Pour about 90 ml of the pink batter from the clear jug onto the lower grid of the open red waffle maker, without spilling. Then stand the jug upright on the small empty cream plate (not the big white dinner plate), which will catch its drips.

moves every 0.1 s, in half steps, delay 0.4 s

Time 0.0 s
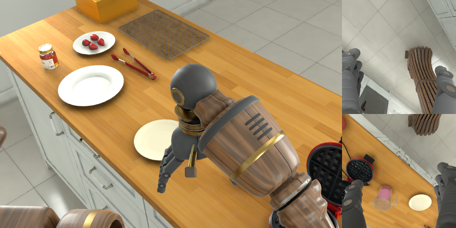C542 R499668383500600500400500508126t500425645i523574647m500574647r477574647e545650323 L313704437500600500600500492126t500576645i523426647m500426647r477426647e283600371

hold
R500494500e500496500 L500494500
R500484500e500484500 L500484500e500484500
R500468500e500468500 L500468500e500470500
R500456498e494436482 L500456498e500458498
R498446498e479394456 L500446498e502454494
R498448498e483410466 L500450498e502456496
R498456498e496452494 L498458498e500460500
R498464502e504472508 L500464500e498462502
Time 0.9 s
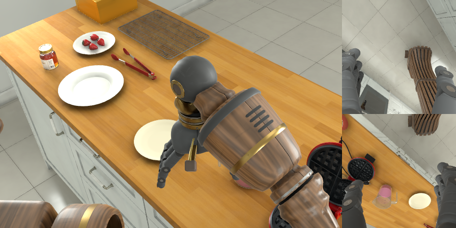C542 R499662383500600500400500508126t500425645i523574647m500574647r477574647e544642321 L313697437500600500600500492126t500576645i523426647m500426647r477426647e283594370

R502462504e502462502 L502460504e500460500
R502462502e502464502 L502462502e500460500
R500460498e502464502 L500462498e500462500
R498464498e510488518 L498466496e498464504
R498478498e521530546 L498478498e496472506
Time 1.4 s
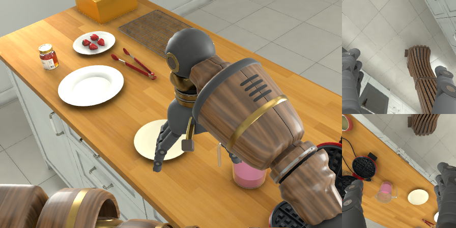C542 R499649383500600500400500508126t500425645i523574647m500574647r477574647e542624317 L313685437500600500600500492126t500576645i523426647m500426647r477426647e283582370

Re515532534
hold
hold
hold
hold
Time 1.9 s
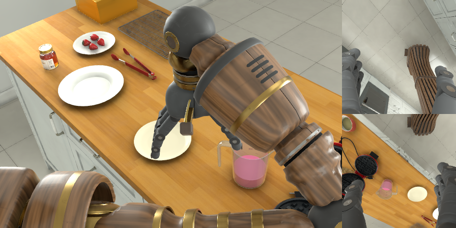C542 R499642383500600500400500508126t500425645i523574647m500574647r477574647e545625324 L313678437501600500600499492126t500576645i523426647m500426647r477426647e283574371

L498498496
R498500500498498502500
R494504504496498506500
R488506504496496510500
R482508502494494514500
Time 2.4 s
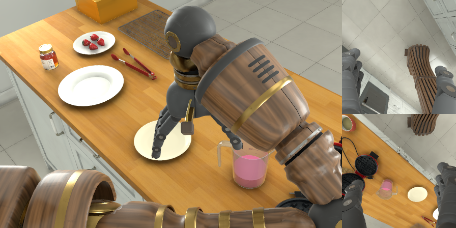C542 R499642383500600500400500508126t500425645i523574647m500574647r477574647e545624323 L313678437500600500600500492126t500576645i523426647m500426647r477426647e283574371

R476510502492492518500
R470512505490490524500e500502508
R466512505489490528500e500502510
R462510505487490532500e502510514
R456508507487488536500e502514516
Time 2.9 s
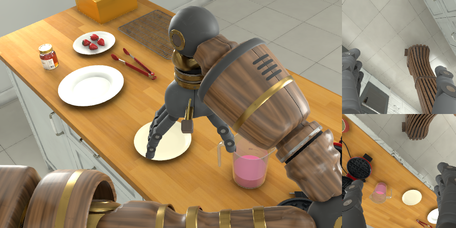C542 R495645384489599494401489503126t500425645i523574647m500574647r477574647e546626326 L313678437500600500600500492126t500576645i523426647m500426647r477426647e283574371

R454506509485490540500e502516516
R454502511483492546500e502520518
R452496513483496550500e502524518
R454492517483498552500e502528514
R456486521483502554500e502528514
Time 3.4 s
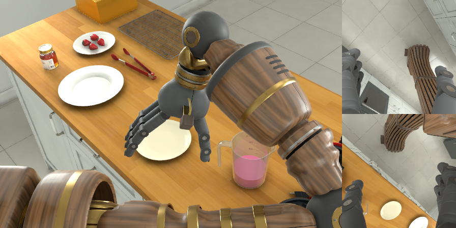C542 R483647385460589479409458497126t500425645i523574647m500574647r477574647e546629329 L313678437500600500600500492126t500576645i523426647m500426647r477426647e283574371

R463482529483506556500e502530512
R469480537481510558500e500536510
R479480546481516558500e500534508
R489482556479522558500e500534504
R501484564477526556500e500536500
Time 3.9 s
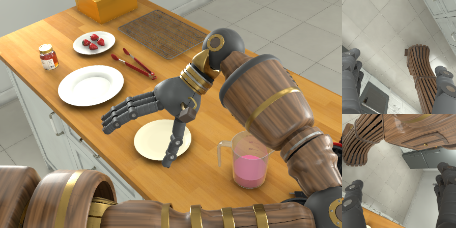C542 R470644390422553467442419507126t500425645i523574647m500574647r477574647e547636333 L313678437500600500600500492126t500576645i523426647m500426647r477426647e283574371

R513490572477532554500e498536498 Le500500500
R526502579475538553500
R540512585473542551500
R550524585471544547500 L500496498
R562542583467546543500
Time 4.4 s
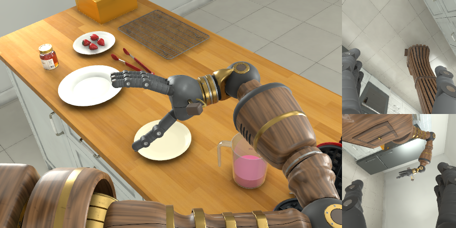C542 R468638407402497482497405532126t500425645i523574647m500574647r477574647e546646334 L313678437500600500600500492126t500576645i523426647m500426647r477426647e283574371

R574560583465548539500
R584578580461548535500
R587592570459548531500
R587606554459548527500
R587616538456546523500
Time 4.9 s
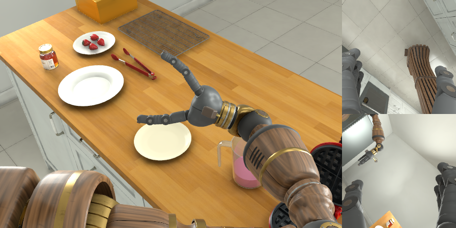C542 R484647431415457530552428547126t500425645i523574647m500574647r477574647e545655330 L313678437500600500600500492126t500576645i523426647m500426647r477426647e284574371

R586624522456542521500
R582630510456538519500 L498498496
R578632496456536517500
R574630485458534515500
R565624473460530513500
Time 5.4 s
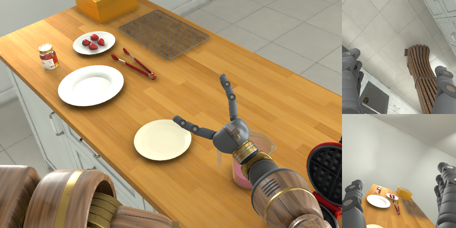C542 R510677446450462578586464537126t500425645i523574647m500574647r477574647e543662323 L313678437500600500600500492126t500576645i523426647m500426647r477426647e283574371

R559616463462528511500 L500500500
R551606457464524509500
R543594457468520509500
R535582457472518507500
R529570459476514506500
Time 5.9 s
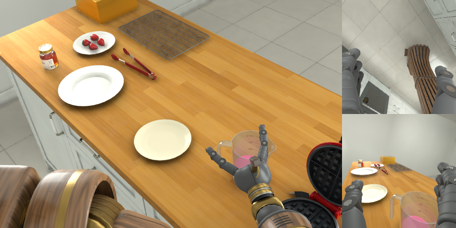C542 R530713441481492598598489518126t500425645i523574647m500574647r477574647e541666315 L313678437500600500600500492126t500576645i523426647m500426647r477426647e283574371

R523556466480512506500
R517542472486510504500
R510528480490506502500
R506516488
R502506496498500500500
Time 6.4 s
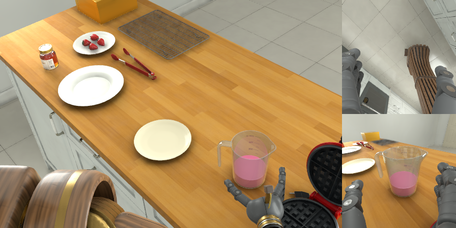C542 R540736429497516599600499504126t500425645i523574647m500574647r477574647e540666311 L313678437500600500600500492126t500576645i523426647m500426647r477426647e283574371

hold
hold
R500498498
R498498504
R496498514500502500500
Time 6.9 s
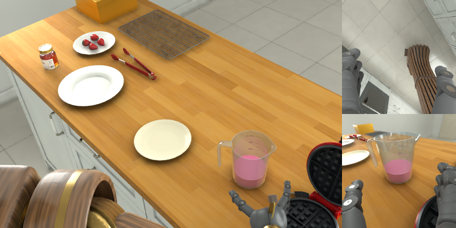C542 R542740426499521598600500501126t500425645i523574647m500574647r477574647e539667309 L314678437500600500600500492126t500576645i523426647m500426647r477426647e283574371

R495500526
R495502548500508500500
R493504568500516500500
R491510574500518500500
R493514574500516500500
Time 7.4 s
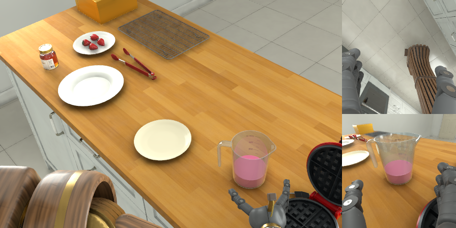C542 R541740429500521598600500500126t500425645i523574647m500574647r477574647e537670308 L313678437500600500600500492126t500576645i523426647m500426647r477426647e283575370

R497516566498510500500
R499518556
R503516542
R505512532500502500500
R505508526
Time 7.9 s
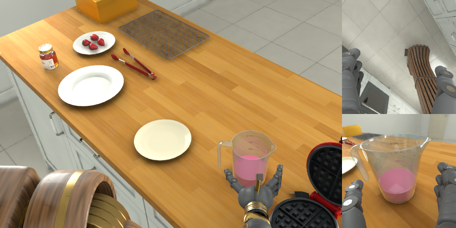C542 R540743449513521597599500487126t500425645i523574647m500574647r477574647e523697314 L313678437500600500600500492126t500576645i523426647m500426647r477426647e283574371

R502506522t500503500i500497500m500497500r500497500
R502504516t500507502i500496501m500496501r500496501
R504502512t500502500i500498500m500498500r500498500
Rt500509502i500496501m500496501r500496501 L500500500
Rt500499499i500500499m500500499r500500499
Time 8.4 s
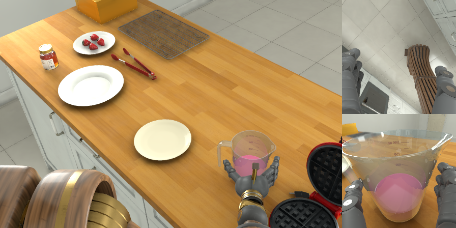C542 R540746458514521597599500485126t500425645i523573647m500573647r477573647e516706322 L313678437500600500600500492126t500576645i523426647m500426647r477426647e283574371

Rt500508502i500496501m500496501r500496501
R500498496t500499498i500502499m500499499r500499499
Rt500508499m500491500r500491500
Rt500507498m500490499r500490499
R502502502t500508499m500490500r500490500
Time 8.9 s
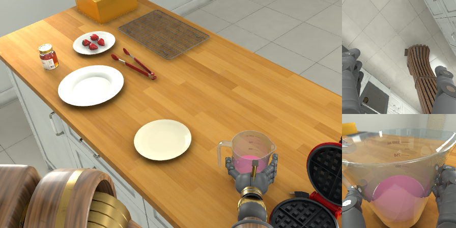C542 R540746460514521597599500486120t500431646i523569647m500569647r477569647e515707324 L313678437500600500600500492126t500576645i523426647m500426647r477426647e283574370

Rt500495500m500502500r500490500
Rt500509503i500493502m500495502r500497501
Rt500524504i500486504m500487503r500491502
R498500500t500541501i500479504m500479502r500486502 L498498496
Rt500537500i500483503r500483501
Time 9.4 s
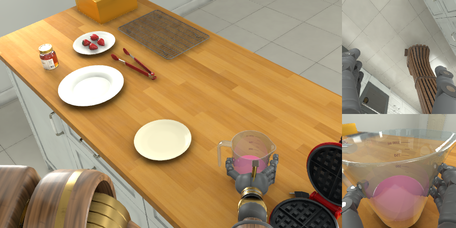C542 R540746460514521597599500486110t500434644i523571646m500563646r477559647e516707324 L313678438500600500600500492126t500576645i523426647m500426647r477426647e284574371

Rt500537499i500483502m500479501r500482501
Rm500478501r500481501 L500500500
Ri500483503
Rt500536500
hold
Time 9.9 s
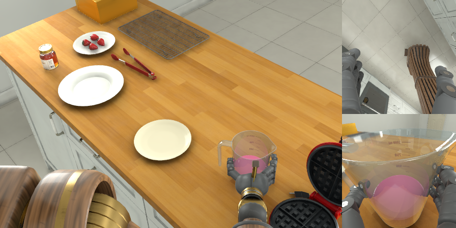C542 R540746460514521597599500486107t500437646i523565648m500562647r477559647e515707324 L313678437500600500600500492126t500576645i523426647m500426647r477426647e283574371

hold
R502488496502496500500
R508474488504494500500
R514448478508490500500 L500498496
R513430470512488500500
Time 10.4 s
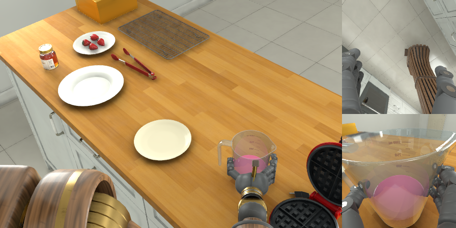C542 R540746460514521597599500486107t500437646i523565647m500562647r477559647e515707324 L313678437500600500600500492126t500576645i523426647m500426647r477426647e283574371

R509432466516492502500
R507444466518498506500
R505456466520508510500
R503466466520516514500
R507476466518520518500
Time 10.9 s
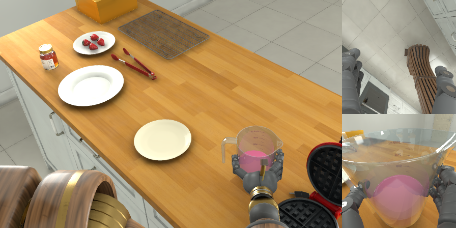C542 R544734453507513599600501493107t500437646i523565647m500562647r477559647e527694317 L314678437500600500600500492126t500576645i523426647m500426647r477426647e283574371

R511480466518522520500
R513484468518524522500
R513488472516524524500
R514490476516524524500
R514488476516524522500
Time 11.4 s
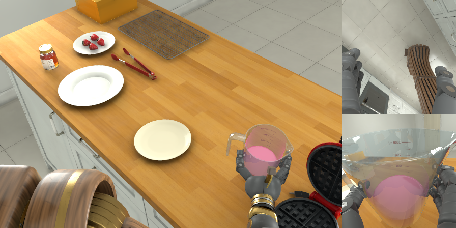C542 R546725444520498598597517480107t500437646i523565647m500562647r477559647e530687311 L313678437500600500600500492126t500576645i523426647m500426647r477426647e283574371

R511488474514524524500 L498498498
R513492474515522526500
R514496478514522524500
R514496480514522524500
R510496480515522526500 L500500500
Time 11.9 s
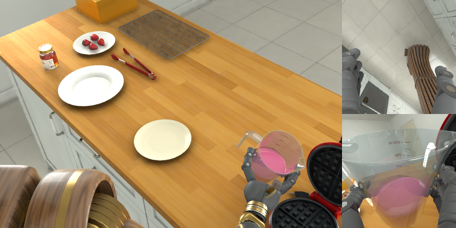C542 R550723437543491590583542464107t500437646i523565647m500562647r477559647e526690307 L313678437500600500600500492126t500576645i523426647m500426647r477426647e283574370

R508496478515520526500
R508496478515520526500
R508496478514520524500
R506498480512520524500
R504500482510518522500 L498498496
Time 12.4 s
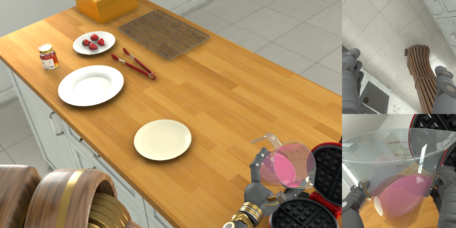C542 R554723430563493577562565456107t500437646i523565647m500562647r477559647e523693306 L314678437500600500600500492126t500576645i523426647m500426647r477426647e283574371

R502500488508512514500
R498498496504508508500
R498498500502504504500
hold
hold
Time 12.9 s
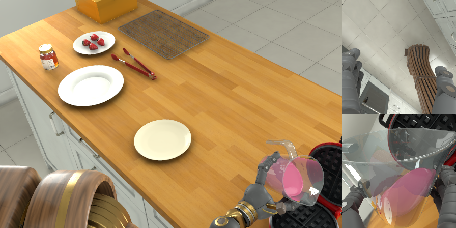C542 R557723425576500565539580455107t500437646i523565647m500562647r477559647e521696306 L314678437500600500600500492126t500576645i523426647m500426647r477426647e283574371

R498496498
hold
R500496496
hold
R500496500
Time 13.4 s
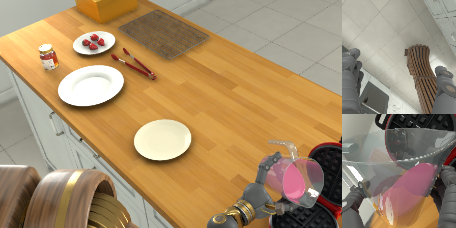C542 R556724425577501564537581454107t500437646i523565647m500562647r477559647e520697306 L313678437500600500600500492126t500576645i523426647m500426647r477426647e283574371

R500494502504498500500t500535500m500477502
R502490504508496500500
R502490500512496502500
R502492494518498508500
R502496492522500512500 L500500500
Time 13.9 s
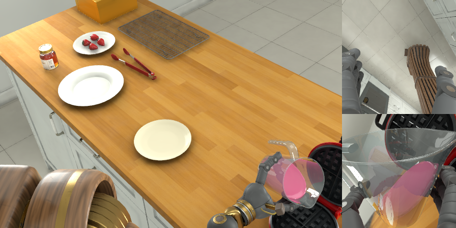C542 R557723426577500564537582456107t500437646i523565647m500562647r477559647e521697307 L313678437500600500600500492126t500576645i523426647m500426647r477426647e283574371

R504498494522500510500t500538498i500480502m500477501r500479500
R502498496520500510500
R502498494520500510500
R502498492516500508500
R500498492514500506500
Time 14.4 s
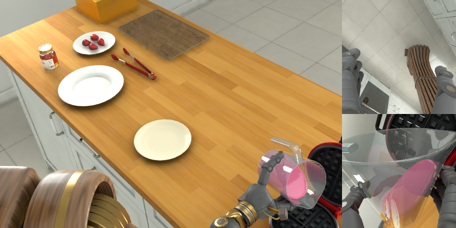C542 R558722425576494565532590471107t500437646i523565647m500562647r477559647e520697306 L314678437500600500600500492126t500576645i523426647m500426647r477426647e283574371

R500496494510500504500
R500498498506500502500
R498498502504500502500
R498496500
L498498498
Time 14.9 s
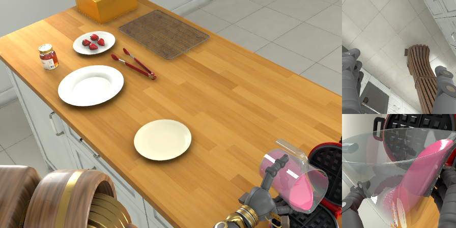C542 R558722423576490564526595484107t500438645i523565646m500563646r477560646e519698306 L313678437500600500600500492126t500576645i523426647m500426647r477426647e283574370

R500496496t500539498i500479503m500475501r500477501 L498498498
R500498498
R498498502 L498500500
hold
hold
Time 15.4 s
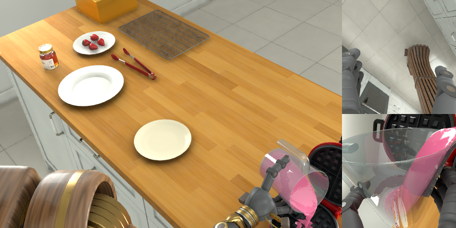C542 R558722423576490564525596486107t500438645i523565646m500563646r477559646e518698305 L314678437500600500600500492126t500576645i523426647m500426647r477426647e283574371

hold
hold
hold
hold
hold
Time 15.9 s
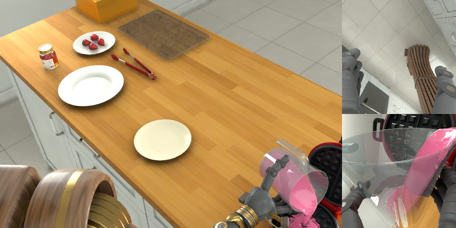C542 R558722423576490564525596486107t500438645i523565646m500563646r477559646e518699306 L313678437500600500600500492126t500576645i523426647m500426647r477426647e283574371

hold
R500496494
R500496492
hold
hold
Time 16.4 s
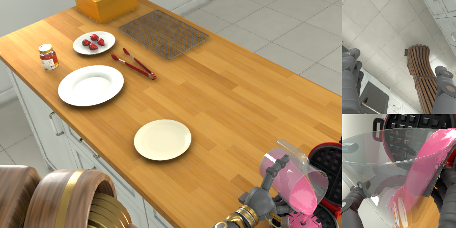C542 R558722424576490564525596486107t500438645i523565646m500563646r477559646e518699306 L313678437500600500600500492126t500576645i523426647m500426647r477426647e283574371

L500500502
hold
hold
R498498500496500498500
R496496500492500496500
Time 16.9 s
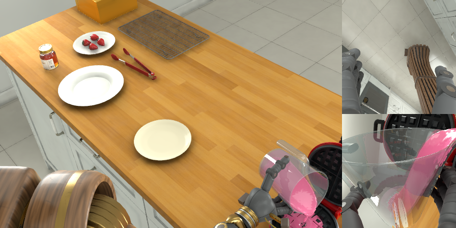C542 R558722422576490564525596486107t500438645i523565646m500562646r477559646e519698305 L313678436500600500600500492126t500576645i523426647m500426647r477426647e283574370

R496494502488500492500
R494494506482500490500
R494496508478500488500
R496498508476500488500
R496498506476500488500
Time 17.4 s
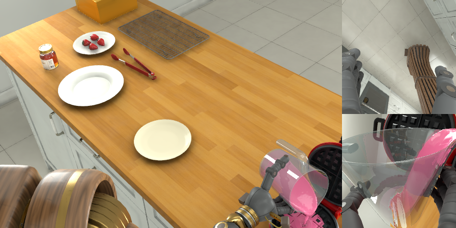C542 R558722423576491564528594480107t500438645i523565646m500562646r477559646e520697305 L313678437500600500600500492126t500576645i523426647m500426647r477426647e283574371

R496498502480500490500
R498496498486500492500 L498498496
R498496500490500496500
R498498502496500498500 L498500500
R498500504 L498500500
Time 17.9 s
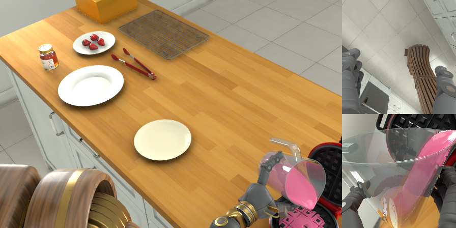C542 R557722425576498565537584460107t500438645i523565646m500562646r477559646e522695306 L314678437500600500600500492126t500576645i523426647m500426647r477426647e283574371

hold
hold
R500496496
R500496496500500500500
L500500500
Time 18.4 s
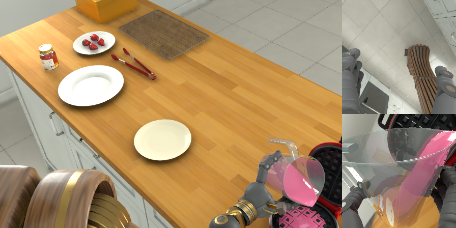C542 R557722426576499565539581456107t500438645i523565646m500562646r477559646e522696306 L313678437500600500600500492126t500576645i523426647m500426647r477426647e282575370

R500498498
hold
hold
hold
hold
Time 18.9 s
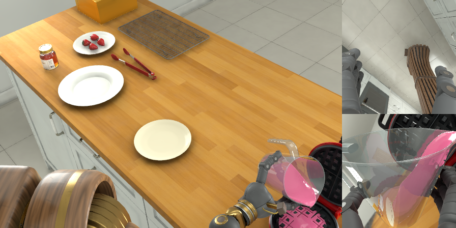C542 R557722425576499565539581456107t500438645i523565646m500562646r477559646e522695306 L313678437500600500600500492126t500576645i523426647m500426647r477426647e283574371

L498498496
L498498496
R498496498
R500498500 L502500502
hold
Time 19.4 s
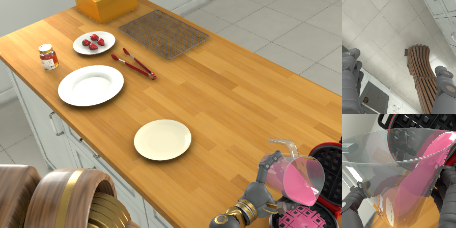C542 R557722425576499566539581456107t500438645i523565646m500562646r477559646e522695306 L313678437500600500600500492126t500576645i523426647m500426647r477426647e283575370

hold
hold
L498498496
R498496498
R498496500 L496500498
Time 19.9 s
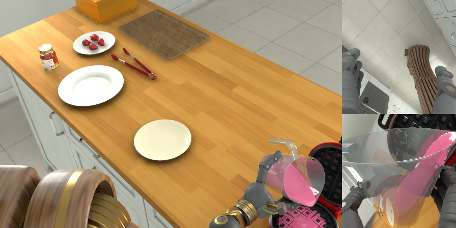C542 R557722425576499565539581456107t500438645i523565646m500562646r477559646e522695306 L314678437500600500600500492126t500576645i523426647m500426647r477426647e283574371

hold
hold
hold
R500498496
L500498496
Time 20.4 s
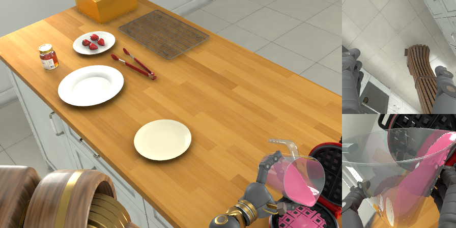C542 R557722425576499565539581456107t500438645i523565646m500562646r477559646e522695307 L313678437500600500600500492126t500576645i523426647m500426647r477426647e283574371

L500498498
L498500500
R498498502
hold
hold
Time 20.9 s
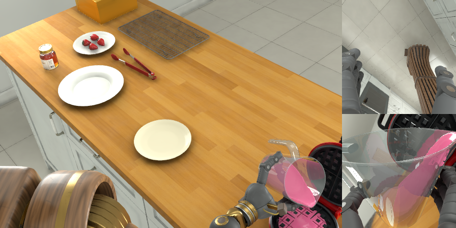C542 R557722425576499565539581456107t500438645i523565646m500562646r477559646e522695306 L314678437500600500600500492126t500576645i523426647m500426647r477426647e283574371

hold
hold
hold
hold
hold
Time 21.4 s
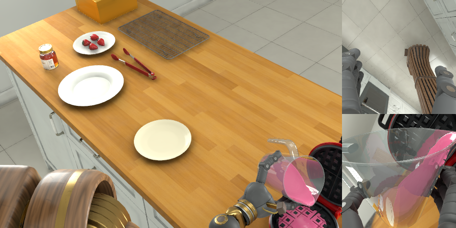C542 R557722425576499565539581456107t500438645i523565646m500562646r477559646e522695306 L313678437500600500600500492126t500576645i523426647m500426647r477426647e283575371

hold
hold
hold
R500496494 L500498496
R502496496 L502498500
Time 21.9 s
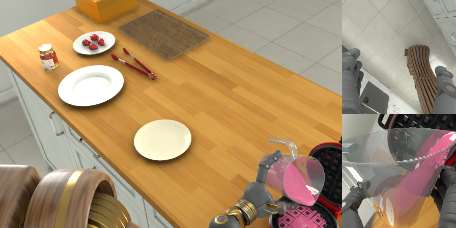C542 R557722426576499566539581456107t500438645i523565646m500562646r477559646e522695307 L313678437500600500600500492126t500576645i523426647m500426647r477426647e283575371

L502500504
hold
hold
hold
R498496496
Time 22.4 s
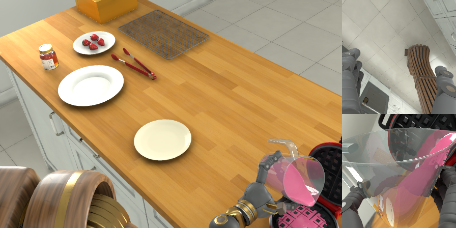C542 R557722425576499565539581456107t500438645i523565646m500562646r477559646e522695306 L313678437500600500600500492126t500576645i523426647m500426647r477426647e284574371

hold
R498498498
R498498500 L498498498
hold
L498500498
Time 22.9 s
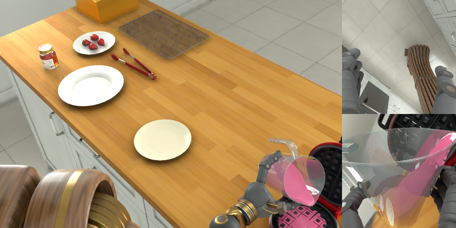C542 R557722425576499565539581456107t500438645i523565646m500562646r477559646e522695306 L314678437500600500600500492126t500576645i523426647m500426647r477426647e283574371

hold
hold
hold
hold
hold
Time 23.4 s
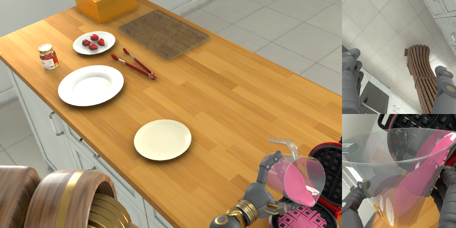C542 R557722425576499565539581456107t500438645i523565646m500562646r477559646e522695306 L314678437500600500600500492126t500576645i523426647m500426647r477426647e283575370

L500500500
hold
hold
hold
L498498498
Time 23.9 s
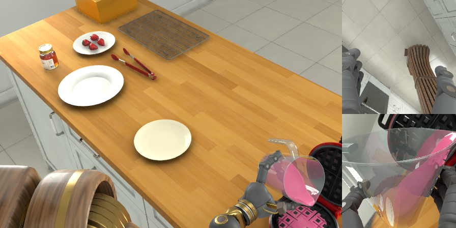C542 R557722425576499565539581456107t500438645i523565646m500562646r477559646e522695306 L313678437500600500600500492126t500576645i523426647m500426647r477426647e283574371

R498496498
R494494500500498496500
R490494506500494492500
R484496516498488488500
R478496524496484482500
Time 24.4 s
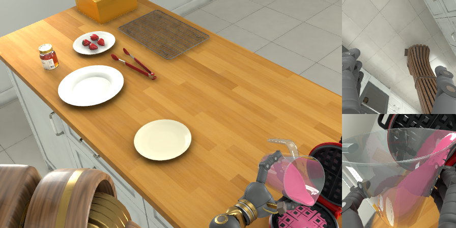C542 R557722426576499566539581456107t500438645i523565646m500562646r477559646e522695306 L313678437500600500600500492126t500576645i523426647m500426647r477426647e282575370

R471496531496480476500
R463496533493478472500
R459496533491478472500
R459498533491478472500
R457502537491476472500
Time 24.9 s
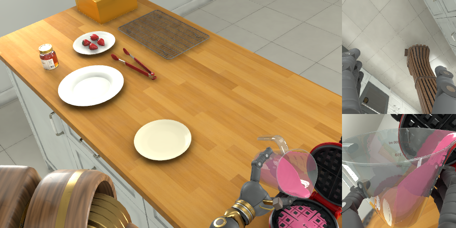C542 R552721431566491574555573460107t500438645i523565646m500562646r477559646e519699306 L314678438500600500600500492126t500576645i523426647m500426647r477426647e284574371

R457504541489476474500
R457504541487478474500
R455502541487480472500
R453502541487480474500
R451502543485478474500
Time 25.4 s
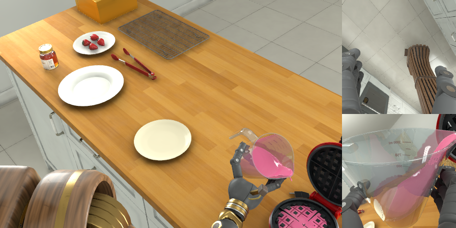C542 R540722442545483588580551469107t500438645i523565647m500562646r477559646e513705309 L313678437500600500600500492126t500576645i523426647m500426647r477426647e283574371

R447502549483478474500
R445504557484478476500
R441504561482476480500
R437504563480476484500
R433504563478474486500
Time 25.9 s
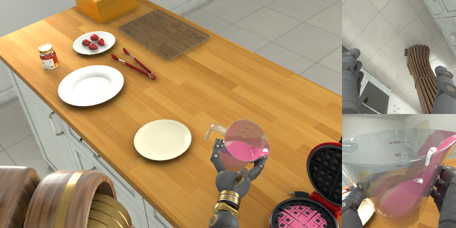C542 R526724454523487596595525481107t500438645i523564647m500562646r477559646e509710315 L313678437500600500600500492126t500576645i523426647m500426647r477426647e283575371

R429504563478472486500
R427504561482474488500
R423508562484476492500
R419512562484478494500
R417514562486484494500
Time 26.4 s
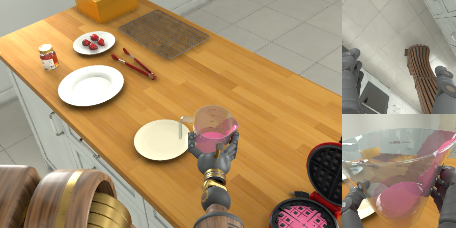C542 R508726473499505600600507501107t500437645i523564647m500562646r477559646e503716329 L313678437500600500600500492126t500576645i523426647m500426647r477426647e283574371

R421518560490492494500
R427524555494500496500
R437526545496504498500
R449522535496508498500 L500498496
R463520527498510498500
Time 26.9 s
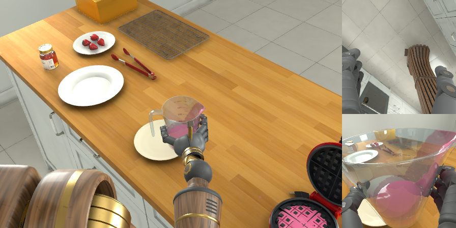C542 R486731490484519597599501517107t500437645i523564647m500562646r477559646e486723348 L313678437500600500600500492126t500576645i523426647m500426647r477426647e283574371

R474522523500510500500
R486524514
R494522506
R498518498500502500500
R498514496
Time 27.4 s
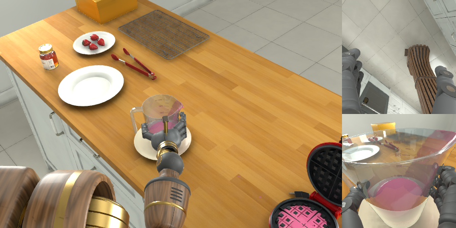C542 R473739500491522597600500509107t500437645i523564647m500562646r477559646e469725358 L313678437500600500600500492126t500576645i523426647m500426647r477426647e283574371

R498510496
R498508498
hold
hold
hold
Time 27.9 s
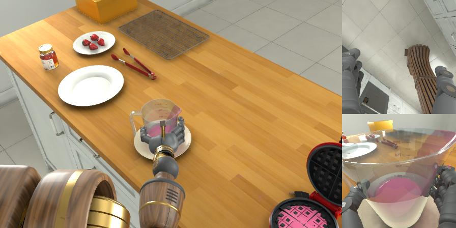C542 R472744501492522597600500508107t500437645i523564647m500562646r477559646e467725359 L313678437500600500600500492126t500576645i523426647m500426647r477426647e283574371

hold
hold
hold
R500500498 L500498498
R500502498t500527501i500486502m500484502r500485501
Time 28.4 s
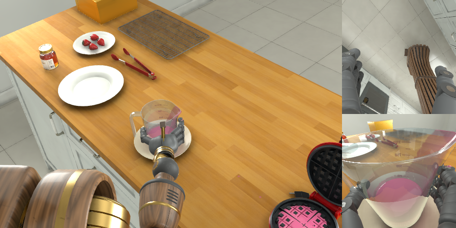C542 R472745501492522597600500508107t500437645i523564647m500562646r477559646e467725360 L313678437500600500600500492126t500576645i523426647m500426647r477426647e283574371

Rt500506501i500497501m500496501r500496501
R498502500t500499500i500501500m500501500r500501500
Rt500498500i500503500m500503500r500503500
Rt500497500i500503500m500504500r500504500
Rt500495500i500505500m500505500r500507500
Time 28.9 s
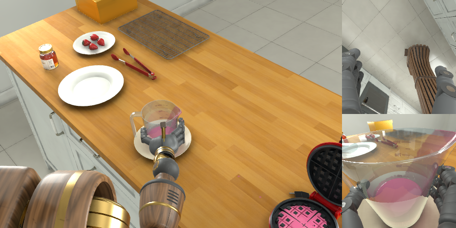C542 R472745501492522597600500508108t500436645i523564646m500562646r477559646e467724360 L313678437500600500600500492126t500576645i523426647m500426647r477426647e283574371

Rt500490500i500507500m500510500r500510501
R502498498i500505500r500507501
Rr500507500
Rm500501501
Rm500499501
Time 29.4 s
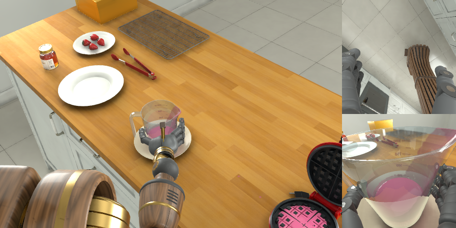C542 R472745501492522597600500508121t500430645i523572646m500569646r477567646e467725360 L313678437500600500600500492126t500576645i523426647m500426647r477426647e283574371

hold
R500496496
R502494486
R505492472
R507486456 L502500500
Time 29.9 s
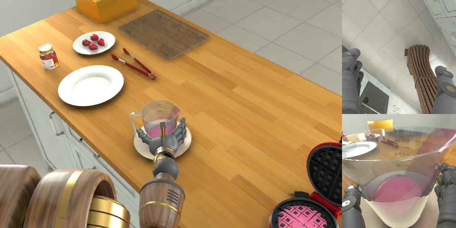C542 R472746502492522597600500508126t500424644i523574646m500575646r477574646e467725360 L313678437500600500600500492126t500576645i523426647m500426647r477426647e283574370

R507478442
R507470432 L500498498
R505462430
R503456432
R505454438
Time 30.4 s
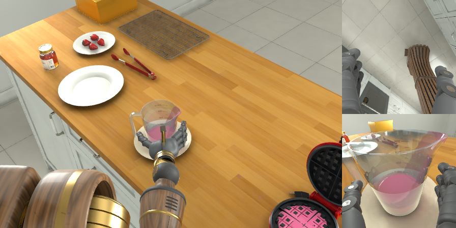C542 R473742492492522597600500508126t500424644i523574646m500574646r477574646e469727350 L314678437500600500600500492126t500576645i523426647m500426647r477426647e283574371

R505454446
R503456456 L500500500
R501466470
R500480482
R498492494
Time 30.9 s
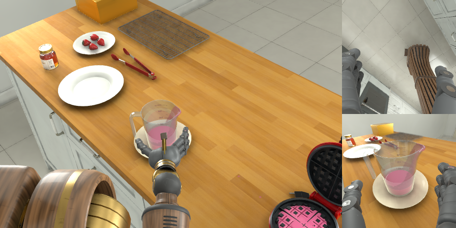C542 R474731474493522597600500508126t500424644i523574646m500574646r477574646e475727332 L314678437500600500600500492126t500576645i523426647m500426647r477426647e283574371

R498498502
L500500500
hold
hold
hold
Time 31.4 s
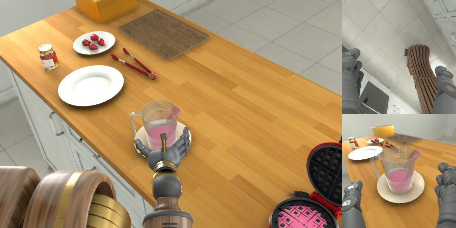C542 R474726470492522597600500508126t500424644i523574646m500574646r477574646e478726328 L313678437500600500600500492126t500576645i523426647m500426647r477426647e283575371

R504498498
R504500500
hold
hold
hold
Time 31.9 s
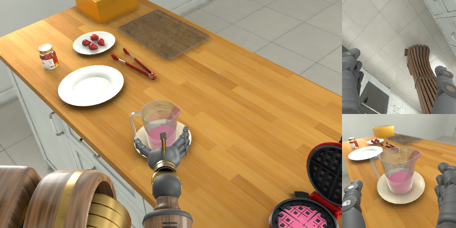C542 R475725470492522597600500508126t500424644i523574646m500574646r477574646e478726328 L313678437500600500600500492126t500576645i523426647m500426647r477426647e283574370

hold
hold
hold
hold
L500498498
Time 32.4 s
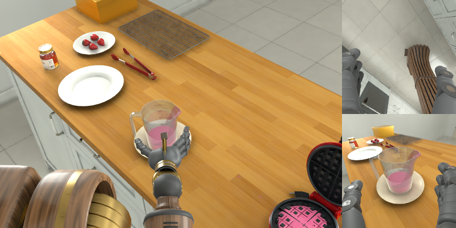C542 R475726470492522597600500508126t500424644i523574646m500574646r477574646e479726328 L313678437500600500600500492126t500576645i523426647m500426647r477426647e283574371

hold
hold
L502500504
hold
hold
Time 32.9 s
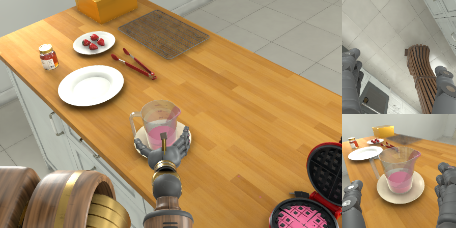C542 R475725469492522597600500508126t500424644i523574646m500574646r477574646e479726328 L313678436500600500600500492126t500576645i523426647m500426647r477426647e283574370

hold
R496498498
hold
hold
hold
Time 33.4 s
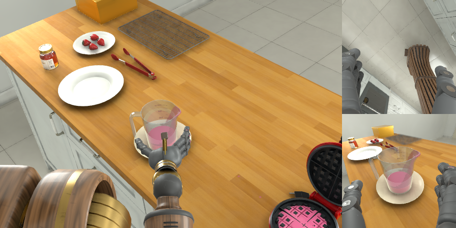C542 R475726470492522597600500508126t500424644i523574646m500574646r477574646e479726328 L313678437500600500600500492126t500576645i523426647m500426647r477426647e284574371

hold
hold
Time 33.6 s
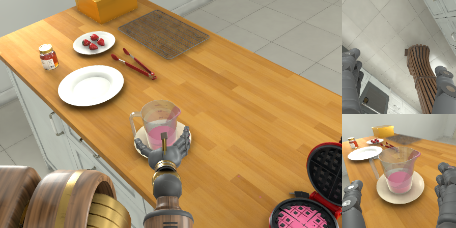C542 R475726470492522597600500508126t500424644i523574646m500574646r477574646e478726328 L313678437500600500600500492126t500576645i523426647m500426647r477426647e283574371

hold
hold
R500498498
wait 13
R500498496 L500498496
R502498498 L502498498
L504500502
L502500504
hold
hold
hold
hold
R500500498 L500500498
R498500498 L500500496
hold
R498498500
R498498502
hold
hold
hold
hold
hold
R502500498
hold
hold
hold
hold
hold
L500498500
L502500504
hold
hold
hold
hold
hold
R496500500
hold
hold
hold
R502498498 L500498498
R500498500 L498498500
R498500502
hold
hold
R500498498
hold
R502500498
hold
hold
hold
hold
hold
hold
R500498498
L500498496
R500498498
R502500500
L502500504
hold
hold
hold
hold
R498498500
hold
hold
L500500500
R500500498
hold
R498498500
hold
R498500502
hold
hold
hold
hold
L502500500
hold
hold
hold
hold
hold
hold
L502500504
hold
hold
hold
hold
hold
hold
R498500502
hold
hold
R498498498 L498498498
hold
hold
hold
hold
hold
R500498498
hold
hold
hold
hold
hold
hold
hold
hold
hold
L502500504
hold
hold
R500500498
hold
hold
hold
R498500500
L500498498
R498498500
L498500500
done
